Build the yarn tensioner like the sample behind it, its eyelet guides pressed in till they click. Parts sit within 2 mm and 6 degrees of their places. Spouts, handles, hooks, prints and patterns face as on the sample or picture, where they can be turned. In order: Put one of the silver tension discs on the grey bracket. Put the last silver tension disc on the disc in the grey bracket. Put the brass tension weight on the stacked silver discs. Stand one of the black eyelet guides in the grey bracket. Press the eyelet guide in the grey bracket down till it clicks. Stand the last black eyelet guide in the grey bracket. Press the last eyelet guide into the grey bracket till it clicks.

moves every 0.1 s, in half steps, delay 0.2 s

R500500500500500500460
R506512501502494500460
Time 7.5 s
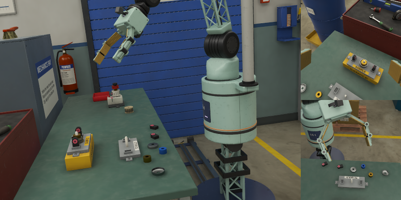C515 R450538558444569455445510583176e555387643

R516530501506484499460
R524548503509476498460
R528556502511472498460
R532560502513470498460
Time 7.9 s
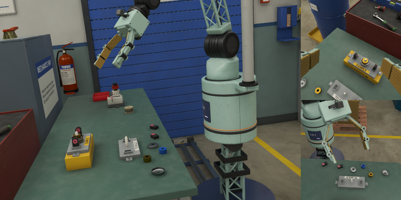C515 R452542558448571453439507579140e553388642

R536566503513468496460
R538570503513466496460
R536572503515464497500
R536572501515464497500
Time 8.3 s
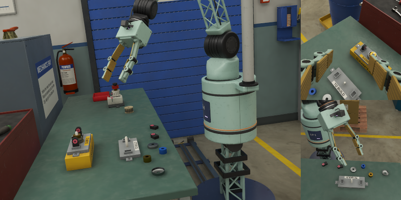C515 R459555559459576449423501564083e546390639

R536570503515464497500
R536570505515464497500
R536572503515464497500
R536572503515466495500
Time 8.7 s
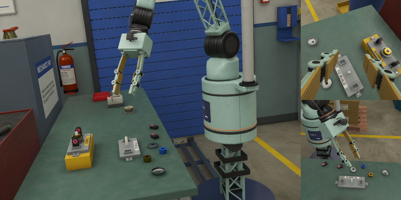C515 R466569559473581449409496541064e535395634

R536572503515466495500
R536572505515464497500
R538572503515464497500
R536570503513464496500
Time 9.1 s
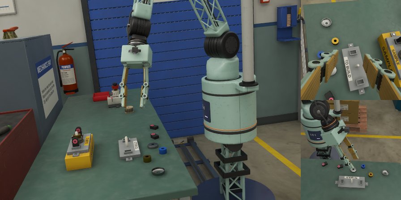C515 R474584560487587453402495517064e524401627

R534572503515466497500
R534572505515466497500
R534570503515466497500
R532568504515466499500
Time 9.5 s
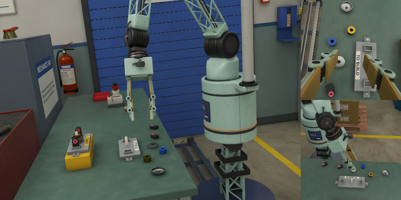C515 R481599561500592460401496491064e514409618

R524562501513470498500
R518548500511476498500
R510526502
hold
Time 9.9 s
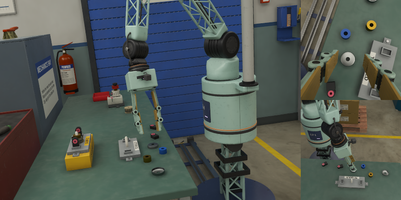C515 R487613561510595470405499467064e506418608

hold
hold
R501524496
R502548492
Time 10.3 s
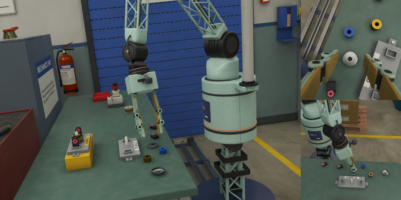C515 R488615561511595472406500465064e505421605

R502558492
R503544496
R501526496
R499516496
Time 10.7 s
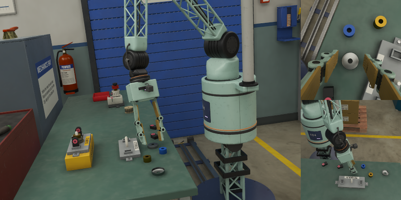C515 R488624560511595472406501465064e500427600

hold
R500502500
hold
R500500500500500500478
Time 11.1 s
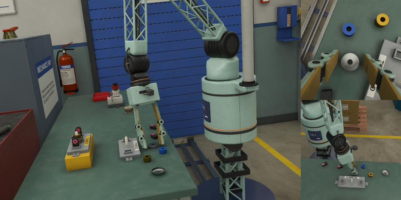C515 R488627559511595472406500465064e497431598

hold
hold
hold
hold
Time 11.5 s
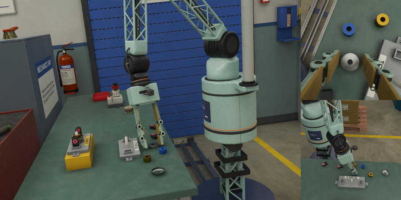C515 R488627559511595472406500465051e497431598

hold
R500500500500500500495
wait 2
R496476501500506500500
R488452500500514500500
R476436499500524500500
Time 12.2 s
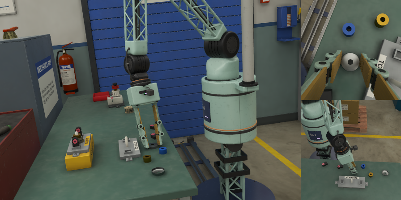C515 R488627559511595472406500465046e497431598

R460438496500532500500
R445444497500536500500
R436450495500536500500
R428464494502536500500
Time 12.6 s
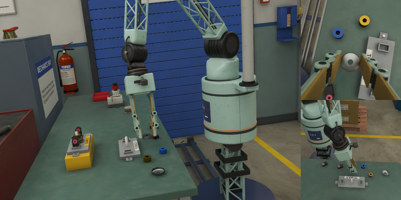C515 R482614559505595470401500484046e504422604

R426474493502536500500
R430490492500534502500
R440506494500528502500
R462516495499518504500
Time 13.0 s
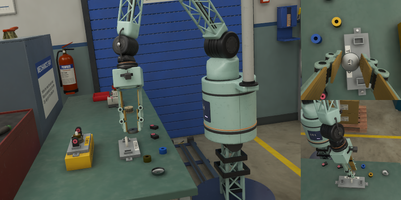C515 R467607558499596471400502509046e506418610

R484518497502510502500
R498510500
R500504500
hold
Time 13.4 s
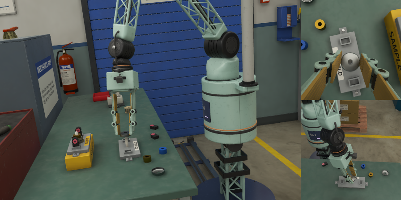C515 R461610557495596471402501521046e502420609

hold
R502504500
R502508500
R502514500
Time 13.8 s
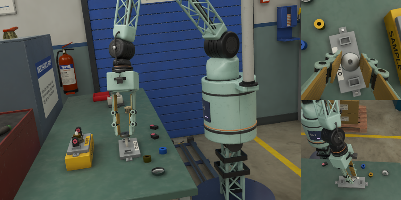C515 R461610558494596471402500521046e503421608

R500520500
R500528500
R500536500
R500542500
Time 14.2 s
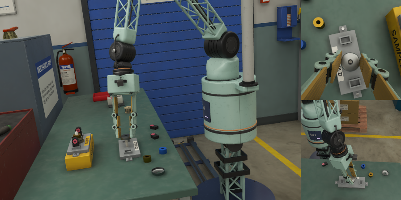C515 R461614558494596471402501521046e501423607

R500538500
R500526500
R500514500500500502517
hold
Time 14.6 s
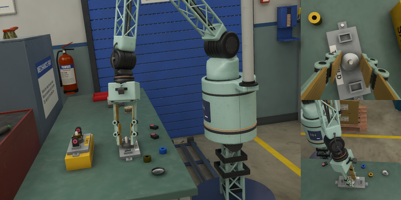C515 R461622558495596471402501521046e496428603

hold
hold
hold
R500500500
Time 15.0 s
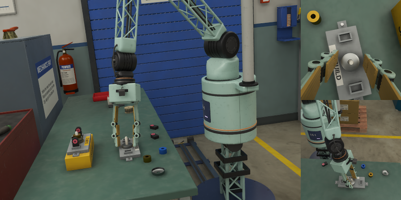C515 R461623558494596471402500521064e495430603

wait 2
R509484485
R521470467498498500500
R536464442498496500500
R546474423498494500500
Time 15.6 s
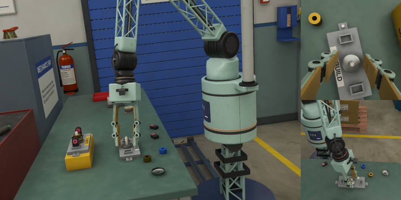C515 R462621555494595471402500521064e496429602

R552482410498492500500
R553486408498492502500
R551490406496492499500
R553494407496492499500
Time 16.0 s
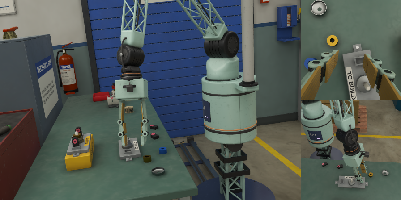C515 R472616540495595470401500516064e506426595

R551496406496492499500
R552498404494492499500
R549502408494492499500
R546506413494492499500
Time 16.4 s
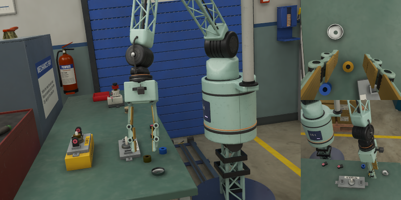C515 R483615520496595469401500511064e515427584

R537510428496494499500
R525512448496496499500
R512506472
hold
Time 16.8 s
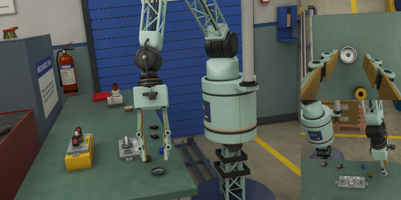C515 R492618504497594467400500506064e522431574

hold
hold
hold
hold
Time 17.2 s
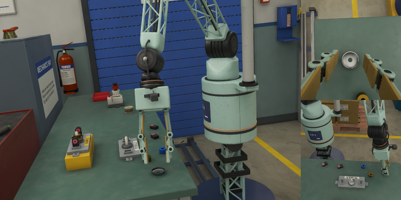C515 R493618502498594466400500506064e523432572

R498518498
R499536494
R499542494
R499532496
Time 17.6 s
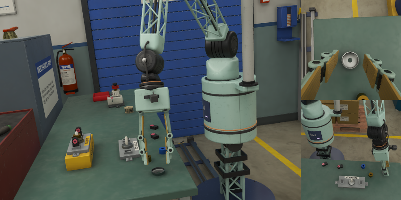C515 R493620502498594466400500506064e522433572

R498518498
R499512496
hold
hold
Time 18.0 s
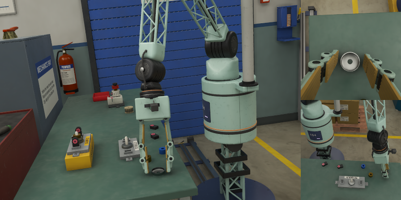C515 R493627500498594466400500506064e520438568

hold
R500500500500500500479
R500500500
hold
hold
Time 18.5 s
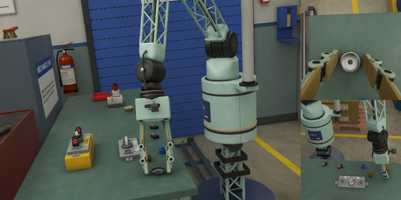C515 R493627500498594466400500506064e520439567

hold
hold
R500500500500500500495
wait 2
R491482515
R481464533500502500500
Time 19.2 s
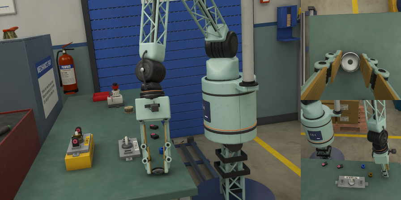C515 R493627500498594466400500506047e520438567

R470452559500504500500
R459456573500506500500
R452464586500506498500
R452470590502506498500
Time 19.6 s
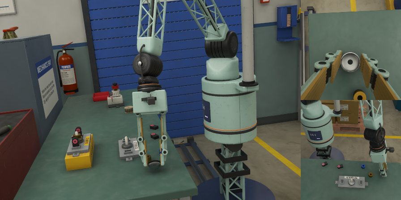C515 R489620507497594465400500507047e519433574

R451474592502506498500
R453478593502508500500
R451480594502508500500
R451482594504508501500
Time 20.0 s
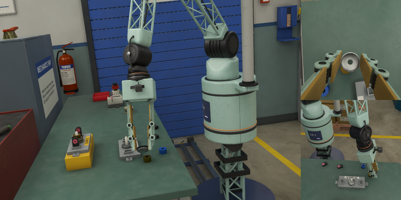C515 R479613525497594465401501512047e513425588

R451486594504506499500
R452488590504506501500
R455496581502506500500
R467504565502506500500
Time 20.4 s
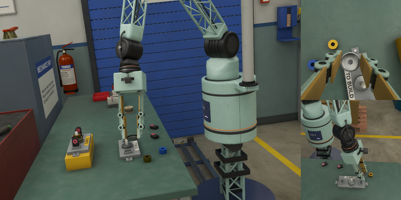C515 R468608544495594465401501517047e508420602

R478514538
R493520515504502501500
hold
R500506500
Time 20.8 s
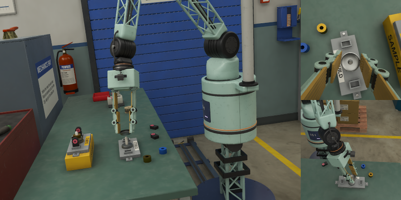C515 R461609558494594465402502520047e502420611

hold
hold
R500504498
R500510498
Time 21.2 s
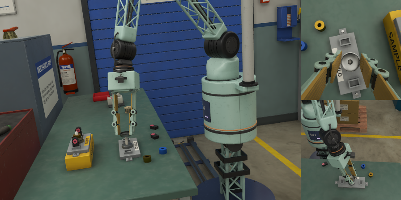C515 R461610558493594467402500521047e501421610

R500518498
R500524500
R500532500
R500536500
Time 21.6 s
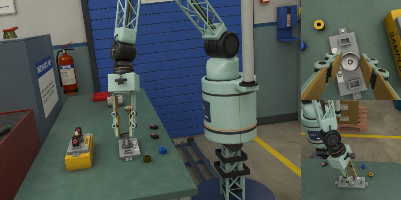C515 R461613558494594467402501521047e500422609

R500530500
R500516500502500500517
R500506500
R500502500
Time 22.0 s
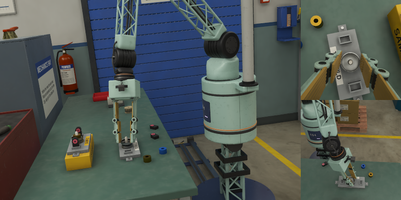C515 R461620558494594467402501521047e495427606

hold
hold
hold
R508482491
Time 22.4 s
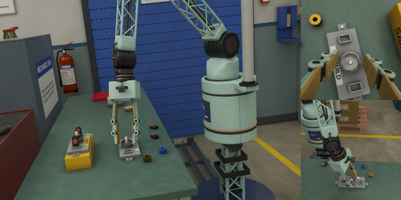C515 R461620558494594467402500521064e495428605

R518466479500500500483
R537460456500498500500
R549472436
R558484424500498500500
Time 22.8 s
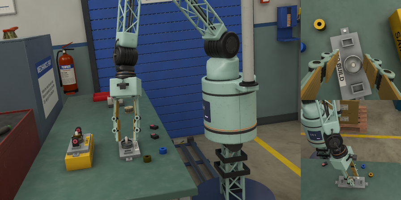C515 R463616555493594467402500521057e498425605

R559492420500496500500
R557500419
R554508425
R542514441498498500500
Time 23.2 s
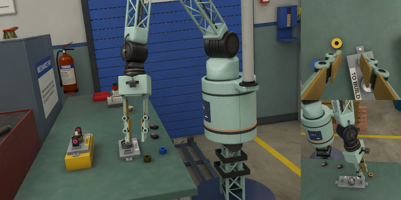C515 R475613539494595468402500519047e510422597

R526516460
R510512480
hold
hold
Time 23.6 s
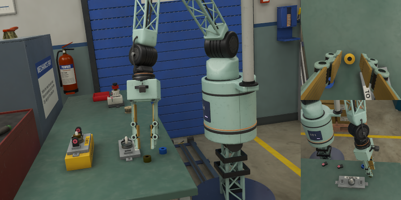C515 R483616528494595468402499518047e516425587

hold
R500500500
hold
R500510498
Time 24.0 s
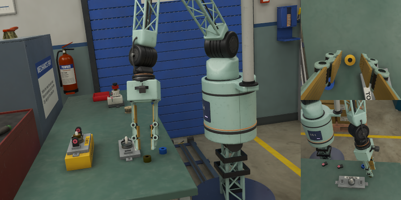C515 R483616528494594467402500518047e515426586

R499526496
R499538496
R499536496
R499524496
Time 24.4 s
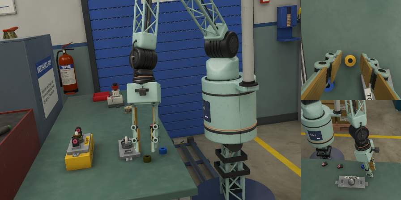C515 R483619527494594467402500518047e514427585

R498514498
R500508500
hold
hold
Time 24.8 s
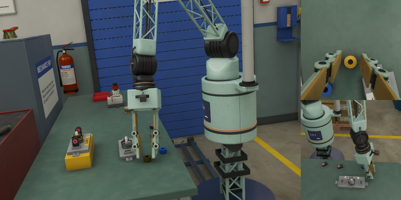C515 R483624527494594467402500518047e511432581

hold
R500500500500498500479
hold
R500500500500500500500
hold
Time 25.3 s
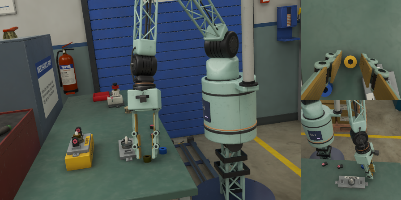C515 R483624527494594467402500517047e511432581

hold
hold
R500500500500500500494
hold
hold
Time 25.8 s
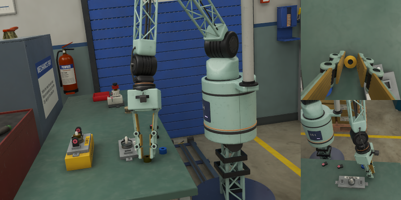C515 R483624527494594467402500517030e511432581

R494478509500502500500
R486458522500504500500
R471444543500508500500
R458446557500512500500
R451452572500514498500
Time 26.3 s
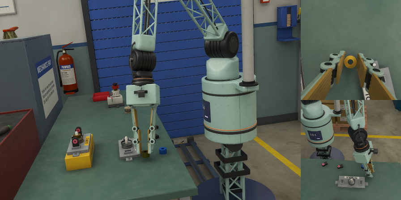C515 R481619530493594467402500519030e512429585

R448456577500514500500
R446466577502514500500
R448472577504514501500
R452484568504514501500
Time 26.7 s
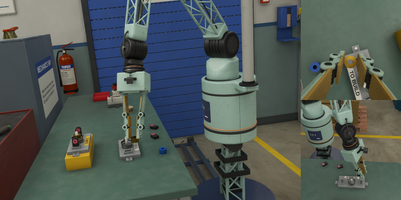C515 R470608544491594467404501529030e511420599

R463498554502510500500
R478512530502506502500
R493518513
hold
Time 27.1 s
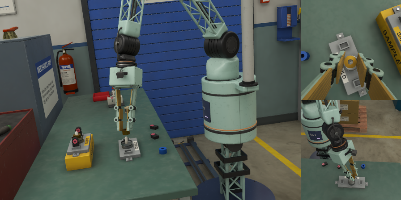C515 R461606557489594468407501536030e507417610

R502504498502502500500
hold
hold
R500506500
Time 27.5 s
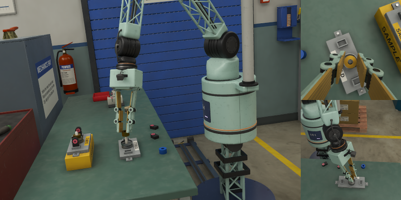C515 R461608558488594469407500538030e506418609

R498510500
R498516500
R500520500
R500528500
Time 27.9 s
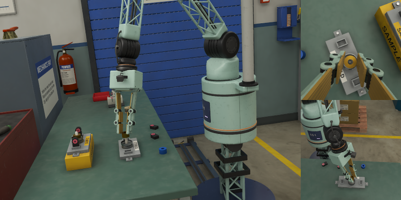C515 R461609558488594469407500538030e505419609

R500536500
R500530500
R500518500500500500517
hold
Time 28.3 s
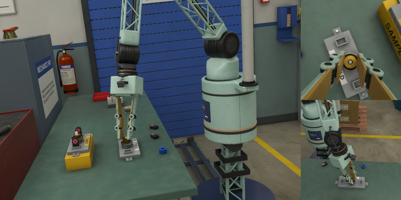C515 R461616558488594469407500538030e501423606

hold
hold
hold
hold
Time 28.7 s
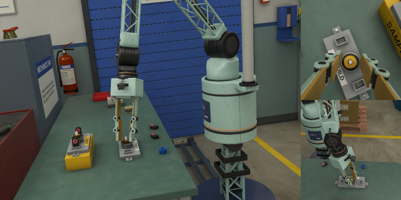C515 R461617558488594469407500538047e499425605

R504490509500504498500
R507482518501508494494
R508480524502510490500
R508490522502514488500
R508496522503516486500
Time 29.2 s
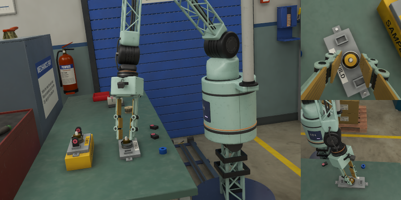C515 R461615559489595470408502540047e501423606

R510496522505518487500
R509496524505520487500
R511496527503522484500
R512498533504524480500
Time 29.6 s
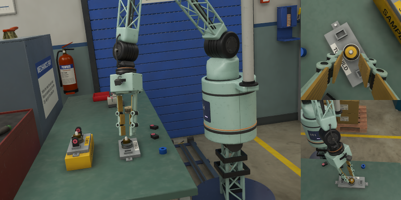C515 R463613564494596472414509550041e501421610

R513498537506526479500
R517498540507530477500
R516500544507532477500
R516502544505532474500
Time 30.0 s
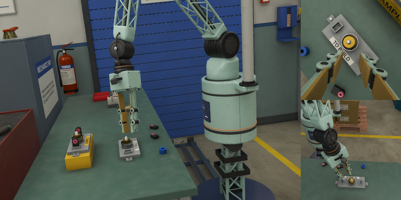C515 R465612570502597475426518565041e500420614

R516500542505530474500
R515500540507530475500
R515502540507530475500
R517504540507532475500
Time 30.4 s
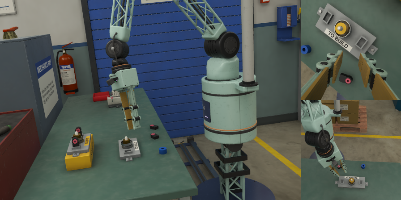C515 R469612580513596477446526580041e496421620

R514504542507532477500
R517502540505530476500
R514502542505530474500
R514502542505530474500
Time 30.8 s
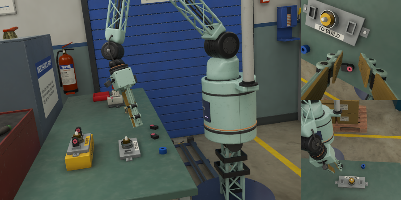C515 R472612588524594477471530591041e490423625

R517504540507530475500
R517506540507530475500
R515506540507530475500
R514504542505530476500
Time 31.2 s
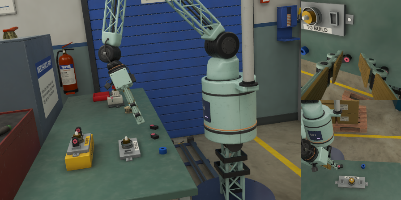C515 R475613597534590473498529596041e484426633

R516504542505530476500
R517506540505530474500
R515506540507530475500
R515508540507530477500
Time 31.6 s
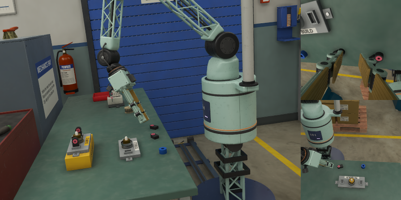C515 R478614605542584467524524594041e477430642

R517508540507530477500
R515510540505530476500
R515510538505530474500
R514512533505528476500
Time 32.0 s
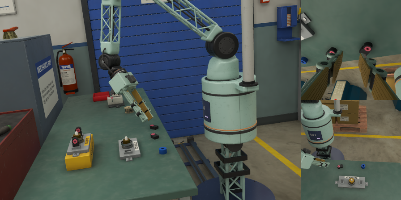C515 R482615614548578460549514586041e470435652

R513516525506524481500
R509512516504514489500
hold
hold
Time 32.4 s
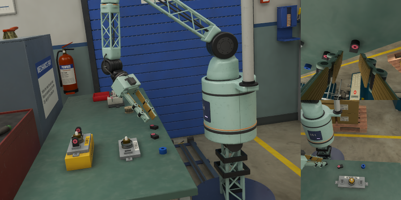C515 R484618621551571452567502574041e463442663

hold
R505516497
R509532494
R510538492
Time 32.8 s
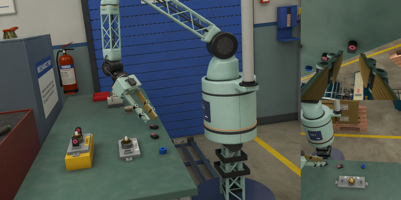C515 R485618622551571452569500573041e462442664

R507530493
R503520496
R500512498
hold
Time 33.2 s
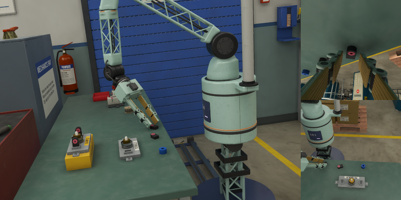C515 R487625620552571452568500573041e458448662

hold
hold
R500500500500500500473
hold
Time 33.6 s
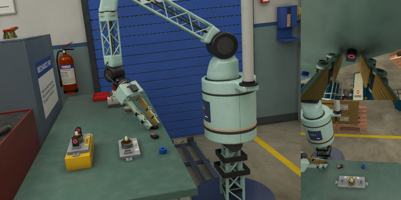C515 R487627620552571452568500573041e457450662

hold
hold
hold
hold
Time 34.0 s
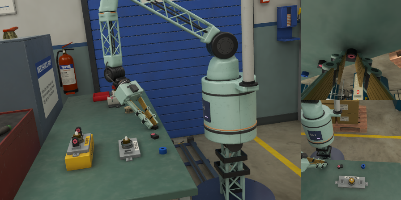C515 R487627620552571452568500573024e457450662

hold
hold
R496486491505504507500
R491474482507506516500
R489470473516510523500
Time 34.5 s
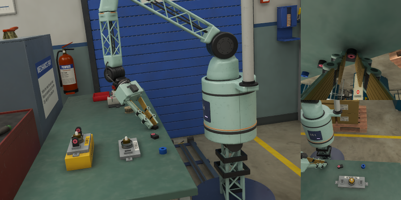C515 R487627620551571452569500573024e457450662

R483478470519512528500
R482482468523512529500
R480484467523512529500
R480484466525510529500
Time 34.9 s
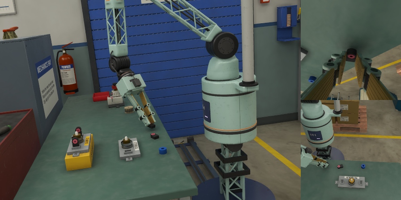C515 R484621614535583457573504568024e468436654

R480486466525506529500
R481486464527504530500
R481488464527504530500
R481488462527504530500
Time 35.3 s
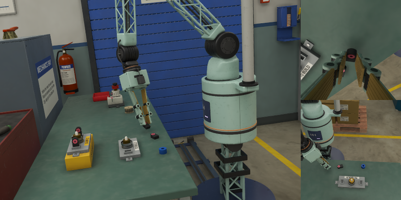C515 R480618607514595471576508564024e484423639

R477488461527504530500
R478488459527506528500
R478488459528506526500
R476488457529508526500
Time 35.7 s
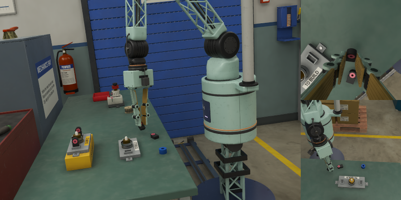C515 R475616599494599490576511564024e499417622

R474488456530510524500
R474490454530512522500
R474492454530516522500
R475492452529520520500
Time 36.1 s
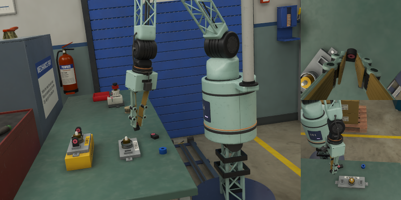C515 R471614591478597511579511561024e511418604

R474492454527522520500
R476496457525524517500
R478498457524528515500
R476500458520530510500
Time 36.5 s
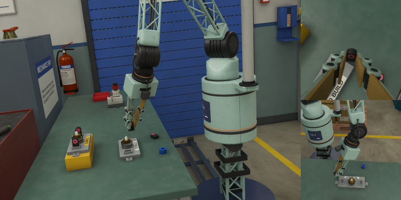C515 R466612582470589534586510550024e517425586

R475502460517532505500
R477506463514534503500
R480508466512534502500
R485512475510526500500
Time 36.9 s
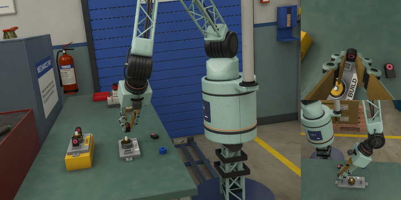C515 R462612574476581553595508531024e516436573

R489514486506518499500
R493516495
R494514499
R496510501
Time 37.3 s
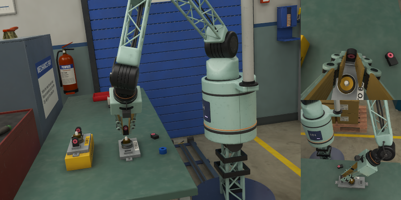C515 R460614569487577562599506514024e510447566

R498504500
hold
hold
R498510500
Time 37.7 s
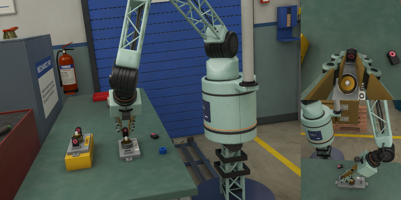C515 R460615569486578562599507514024e509449565

R498520500500502500500
R498522500
R500514500
R504506503500498500500
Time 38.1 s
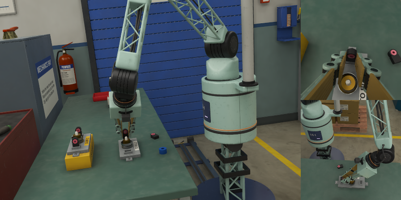C515 R459618569487578562599507513024e508450565

R505504505502498498500
R504508503511500494500
R499512496520502492500
R499516496518502493500
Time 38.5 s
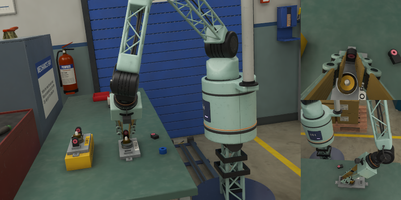C515 R460619569486577563599506514024e508452564

R500516498
R502514500
hold
R500500498
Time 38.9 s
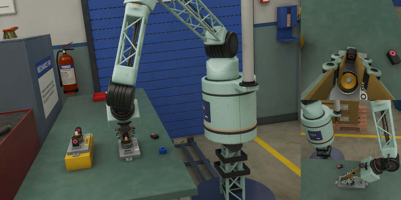C515 R459621568490570571599501514024e505462558

hold
R500502500
R500508502
R499514504
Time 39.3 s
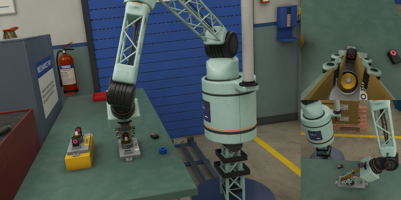C515 R459621568490571570599501513024e505461558

R499520504
R501524506
R501528506
hold
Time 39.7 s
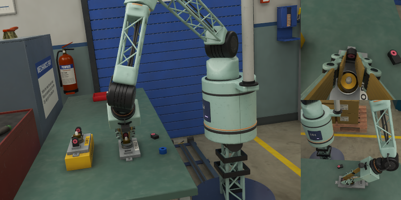C515 R459622568489570571599501514024e505462558

R501518504
R502508502
R502500500
R502494500
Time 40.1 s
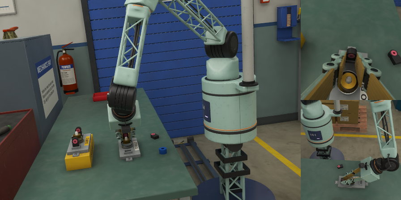C515 R459622569489569571599501514024e505463557

hold
R500494498
hold
hold
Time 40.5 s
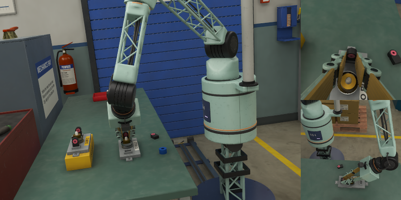C515 R459621569489571570599501514024e505460559

R502498498
hold
R500498498
hold
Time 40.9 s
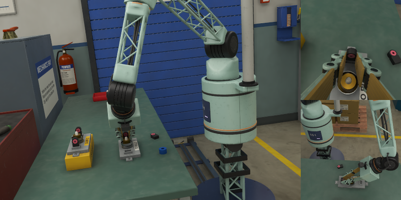C515 R459621568489571570599501514024e505461558

R500498498
hold
R500498498500500500511
hold
R500500500
hold
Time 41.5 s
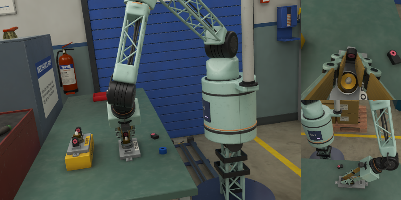C515 R459621568489571570599501514024e505460558

R500498502
R500476500
R500456500498500500465
R500454502488500498500
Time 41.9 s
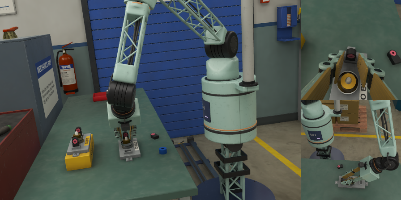C515 R459621568489571570599501514035e505460559

R498468508476500495500
R498480512469500494500
R500486510465500493500
R498488510465500493500
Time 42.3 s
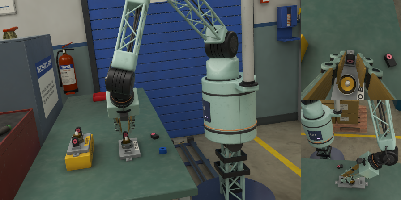C515 R459613569490576564599501514022e507449566

R498488510463502493500
R498490512463502493500
R498492512460502494500
R498498512460500494500
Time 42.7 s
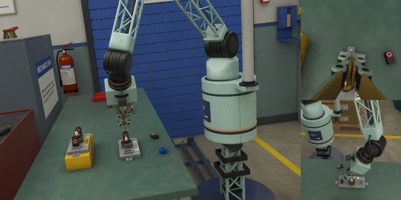C515 R459610571493590543599501514000e508435581

R498502512463500493500
R498508508465500493500
R499512504467502493500
R500516502474502495500
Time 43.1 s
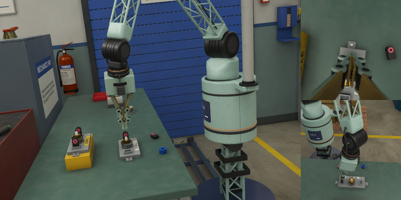C515 R459610574497598518599501514000e506425597

R498516502486500497500
R500514500
R502510500498500498500
R500506500
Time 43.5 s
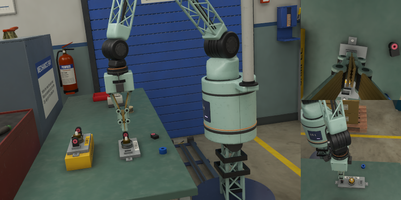C515 R458613574499600501599501514000e502423605

hold
hold
hold
R502510500
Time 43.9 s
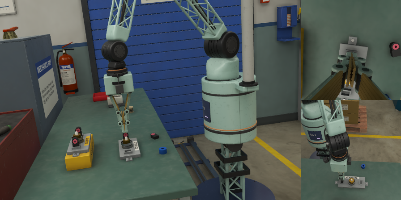C515 R458614574500600500599500514000e501424605

R502520500
R500528500
R500536500
R500540500
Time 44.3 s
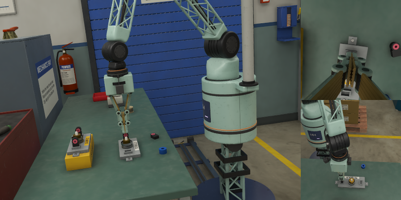C515 R459615574500600500599500514000e500424605

hold
R500528500
R500514500
R500506500
R500500500
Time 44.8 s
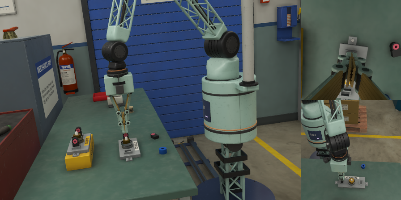C515 R459615574500600500599500514000e500424605

hold
hold
R509486506499494506500
R516474511499486514535
R523474517496480520500
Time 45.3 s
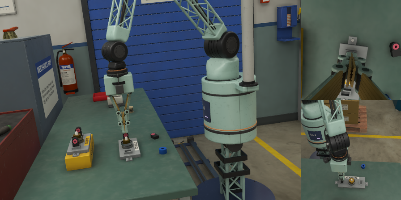C515 R459614574500600500599500514000e500424605

R525488517496476520500
R529496520493476515500
R532498523487474512500
R528500524484478509500
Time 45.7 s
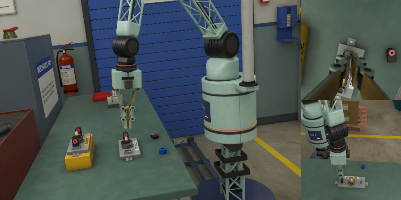C515 R463610577489599497596511526010e508417607

R520504520485486503500
R522508513488492498500
R523510509489492494500
R525508509487492491500
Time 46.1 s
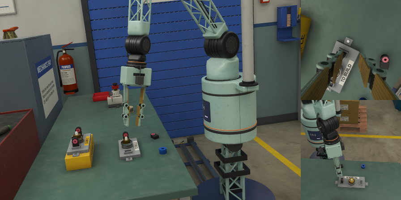C515 R468609582482597485589522539041e509414613

R520508512487494493500
R520510514485494493500
R527510518480494488500
R529510518473494480500
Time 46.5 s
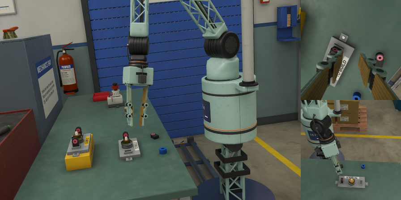C515 R472611583487596476588522541041e506414618

R531514518470494476500
R531514518471494472500
R529514518471492470500
R527514518474492468500
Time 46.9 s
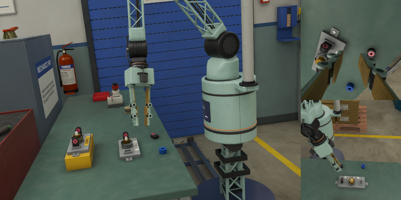C515 R478613587499592460589520542041e495418627

R526516515474490468500
R524518513476490469500
R515518509481488472500
R511516506486488479500
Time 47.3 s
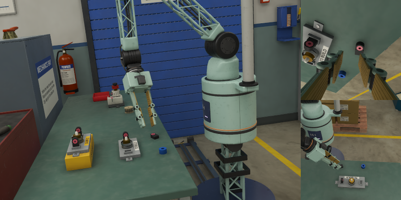C515 R484615590519581445589509544041e478429639

R506510501492492488500
hold
hold
hold
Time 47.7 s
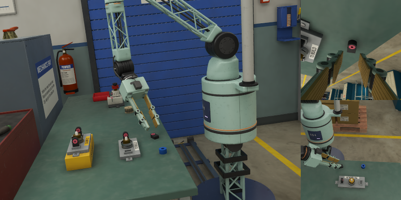C515 R487618591535571439587500550041e466441645

hold
R501516496
R504532493
R504538491
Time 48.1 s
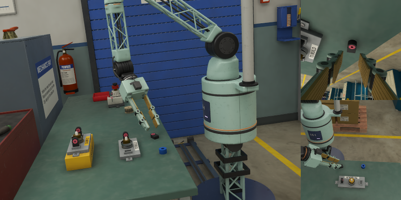C515 R487618591535571439587500550041e466441645

R505530493
R503520495
R501512496
R500506500
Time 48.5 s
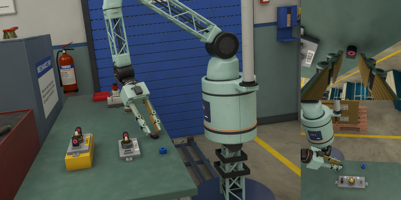C515 R488625590535570439587500550041e461447642

hold
hold
R500498500500500500474
hold
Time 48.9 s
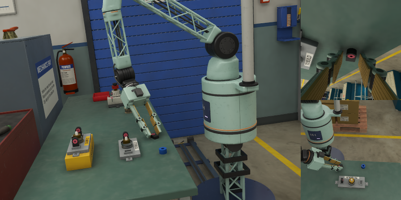C515 R488627589535571439587500550041e460449642

hold
hold
hold
hold
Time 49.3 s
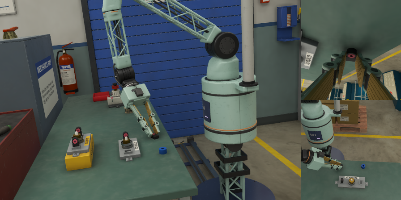C515 R488626589535571439587500550024e460449642

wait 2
R499484496507500507500
R496468491511498514500
R494460487520498522500
R491466482525498527500
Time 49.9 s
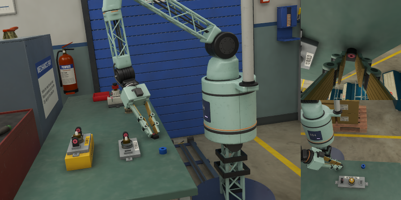C515 R488625589534571439587501550024e462447641

R491470476527496530500
R489472473527496530500
R485474471527496530500
R484476466527496530500
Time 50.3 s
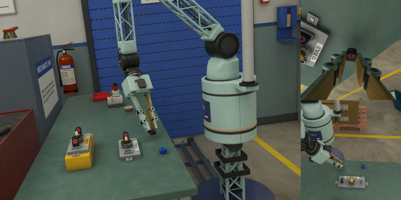C515 R486618585521585452585509552024e481429631

R483478462527498530500
R481478460527500530500
R480478457527500530500
R476480455529500530500
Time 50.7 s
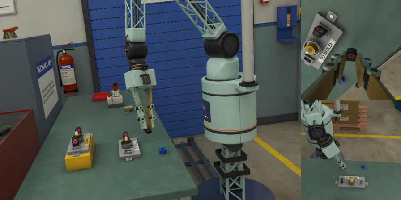C515 R483613579504595469581515557024e501417618

R477482451529504528500
R476480448529506526500
R472480446530510524500
R472484444530512524500
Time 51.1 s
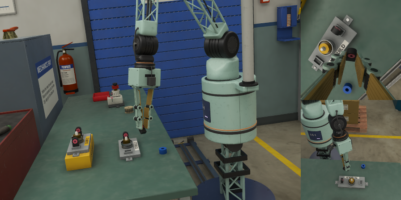C515 R479610570485598488578519559024e517414604

R473490442530516522500
R472492444528518522500
R474496444527522518500
R474500446526524515500
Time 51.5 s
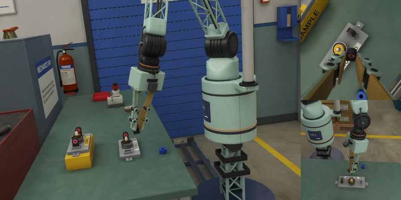C515 R474607559470595511580519557024e527418588

R476504446524528511500
R475510450523530509500
R477514453521530506500
R478520457520530504500
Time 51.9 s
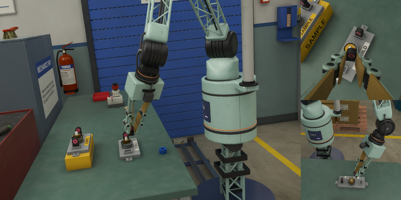C515 R469606548466588534588516545024e529430571

R479528461518532500500
R483534470515532495500
R489534484511524494500
R493528495507514495500
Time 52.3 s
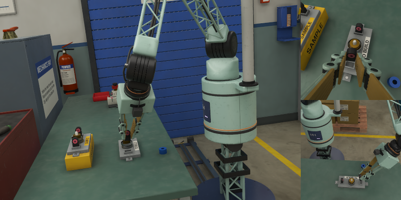C515 R466609539476581554596512525024e523448557

R496522499502506498500
R496516501
R498510500500500502500
hold
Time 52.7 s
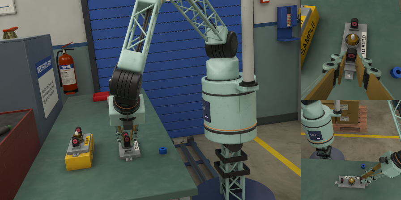C515 R464614537487578562599506513024e516460551

R500500500
hold
R500502500
R500510500
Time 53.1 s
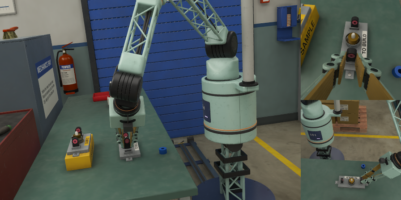C515 R464615537486577562599507513024e516461551

R500520500
R498520500
R500514500
R504506503
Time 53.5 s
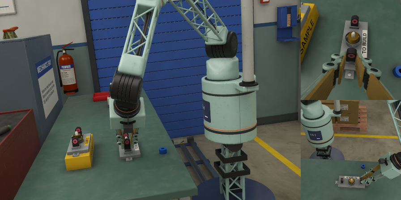C515 R464617537486578562599507513024e516462550

R505506505502500498500
R504510503512500492500
R500514498520500490500
R499516496518500493500
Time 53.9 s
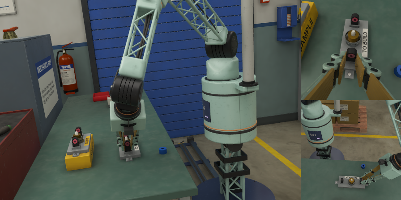C515 R464619537486577562599507513024e516463549

R500518498
R500506500
R500502500498500500500
hold
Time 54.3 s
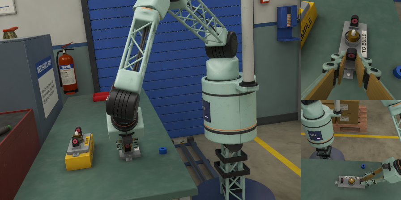C515 R464621536489570570599501514024e513474544

hold
R500508502
R499514504
R499522506
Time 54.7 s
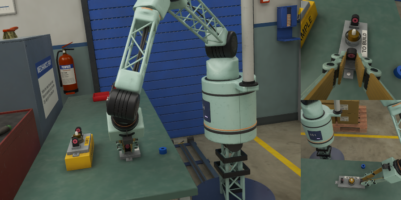C515 R464622536489571570599501514024e513474544

R499528506
R498530508
hold
R499520506
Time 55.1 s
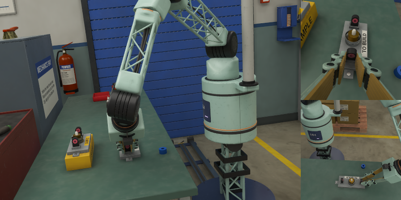C515 R464622536489570571599501514024e513475544

R499508504
R500502502
R500496500
hold
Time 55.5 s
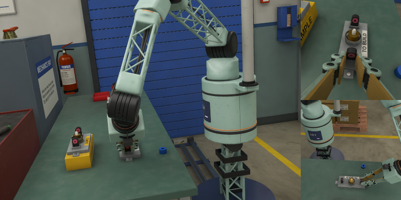C515 R464622536489570571599501514024e513475544

R500496500
hold
hold
R500496500500502500517
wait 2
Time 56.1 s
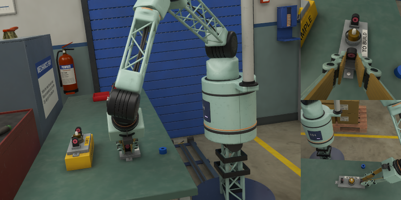C515 R464622536489571569599501514024e513473545

hold
hold
hold
R501490496
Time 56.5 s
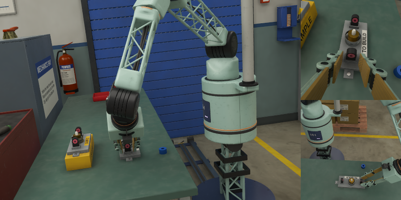C515 R464621536490571569599501514041e513473545

R502470492
R504450480498500500540
R505434466496500499540
R508430451490500498540
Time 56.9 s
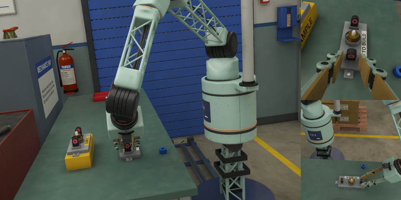C515 R464619535490571570599501513041e514472545

R508432438484500497540
R509440434482500497533
R509446433480500496500
R509454443482500497500
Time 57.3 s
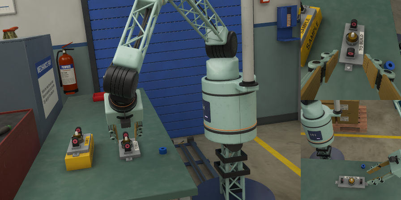C515 R466605526490576564599501514071e518463548

R506466458486500497500
R503480472
hold
hold
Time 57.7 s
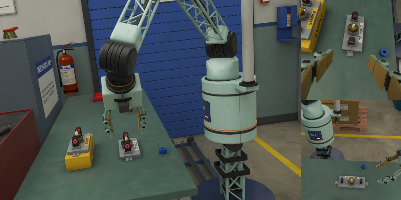C515 R467595514492583555599501514089e521456551

hold
R500500500
R498506512492500500460
R495516536480500498460
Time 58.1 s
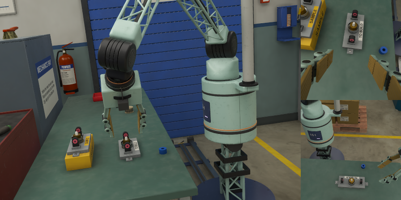C515 R467594513492584554599500514090e522456551

R492522562470500496460
R488528571463500493500
R490532573459500492460
R489534575457500491460
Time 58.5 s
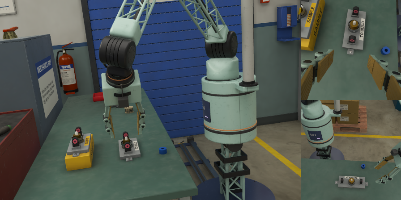C515 R466597519493589545599501514081e520447559

R490536571459500492460
R491542567461500492462
R491542553467502493500
R494536531478502498500
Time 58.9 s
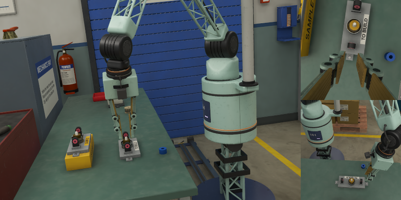C515 R464605534497598517599501514023e515432579

R496528511488500498500
R500520500
R500514500
R502514498
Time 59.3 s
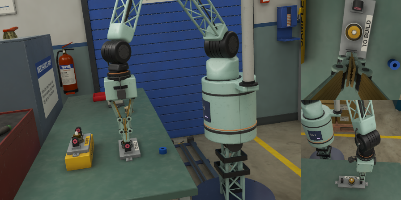C515 R463613542499600500599501514000e508429588

R500520500
R500526500
R500530500
R500534500
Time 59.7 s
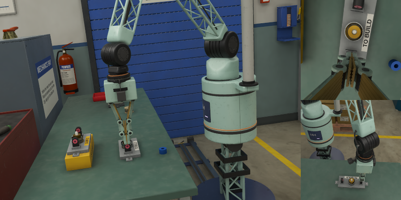C515 R463614542500600500599500514000e507430587

R500528500
R500516500
R500508500
R500502500
R500500500
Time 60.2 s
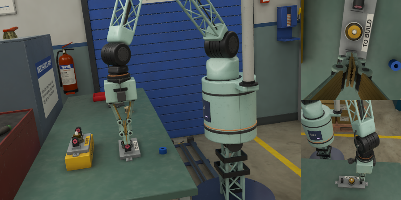C515 R463615542500600500599500514000e507430587

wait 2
R500474500
R505448507500500500540
R522432533500500500540
R537442560500500500540
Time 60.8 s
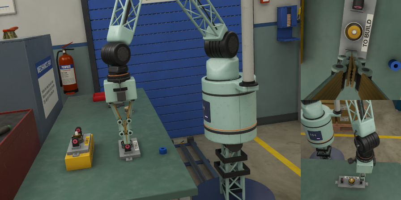C515 R463613542500600500599500514000e508429588

R548450579500500500540
R549456581502500498540
R540470567503500496540
R530480547503500496540
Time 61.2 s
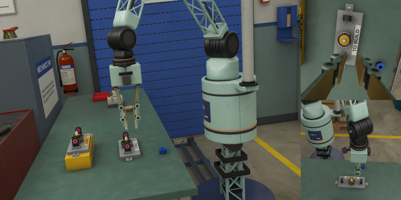C515 R470600553499600498599502514033e517417599

R515490525503500496528
hold
R498500500504500499500
hold
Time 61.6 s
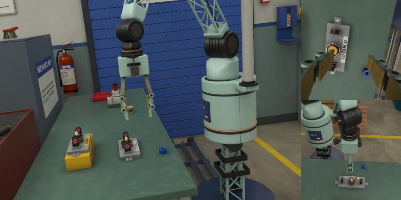C515 R476595563499600498599501514090e522410607

hold
R500502500
hold
hold
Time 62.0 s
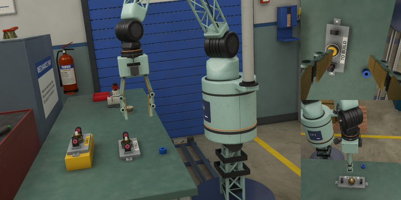C515 R476595563500600500599500514090e522410606

hold
hold
hold
hold
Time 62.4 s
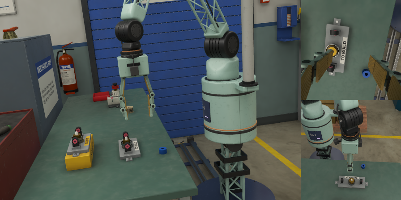C515 R476595563500600500599500514090e522410606

hold
hold
hold
hold
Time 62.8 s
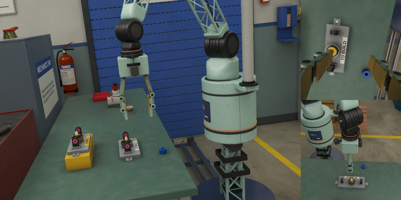C515 R476595563500600500599500514090e522410606

done
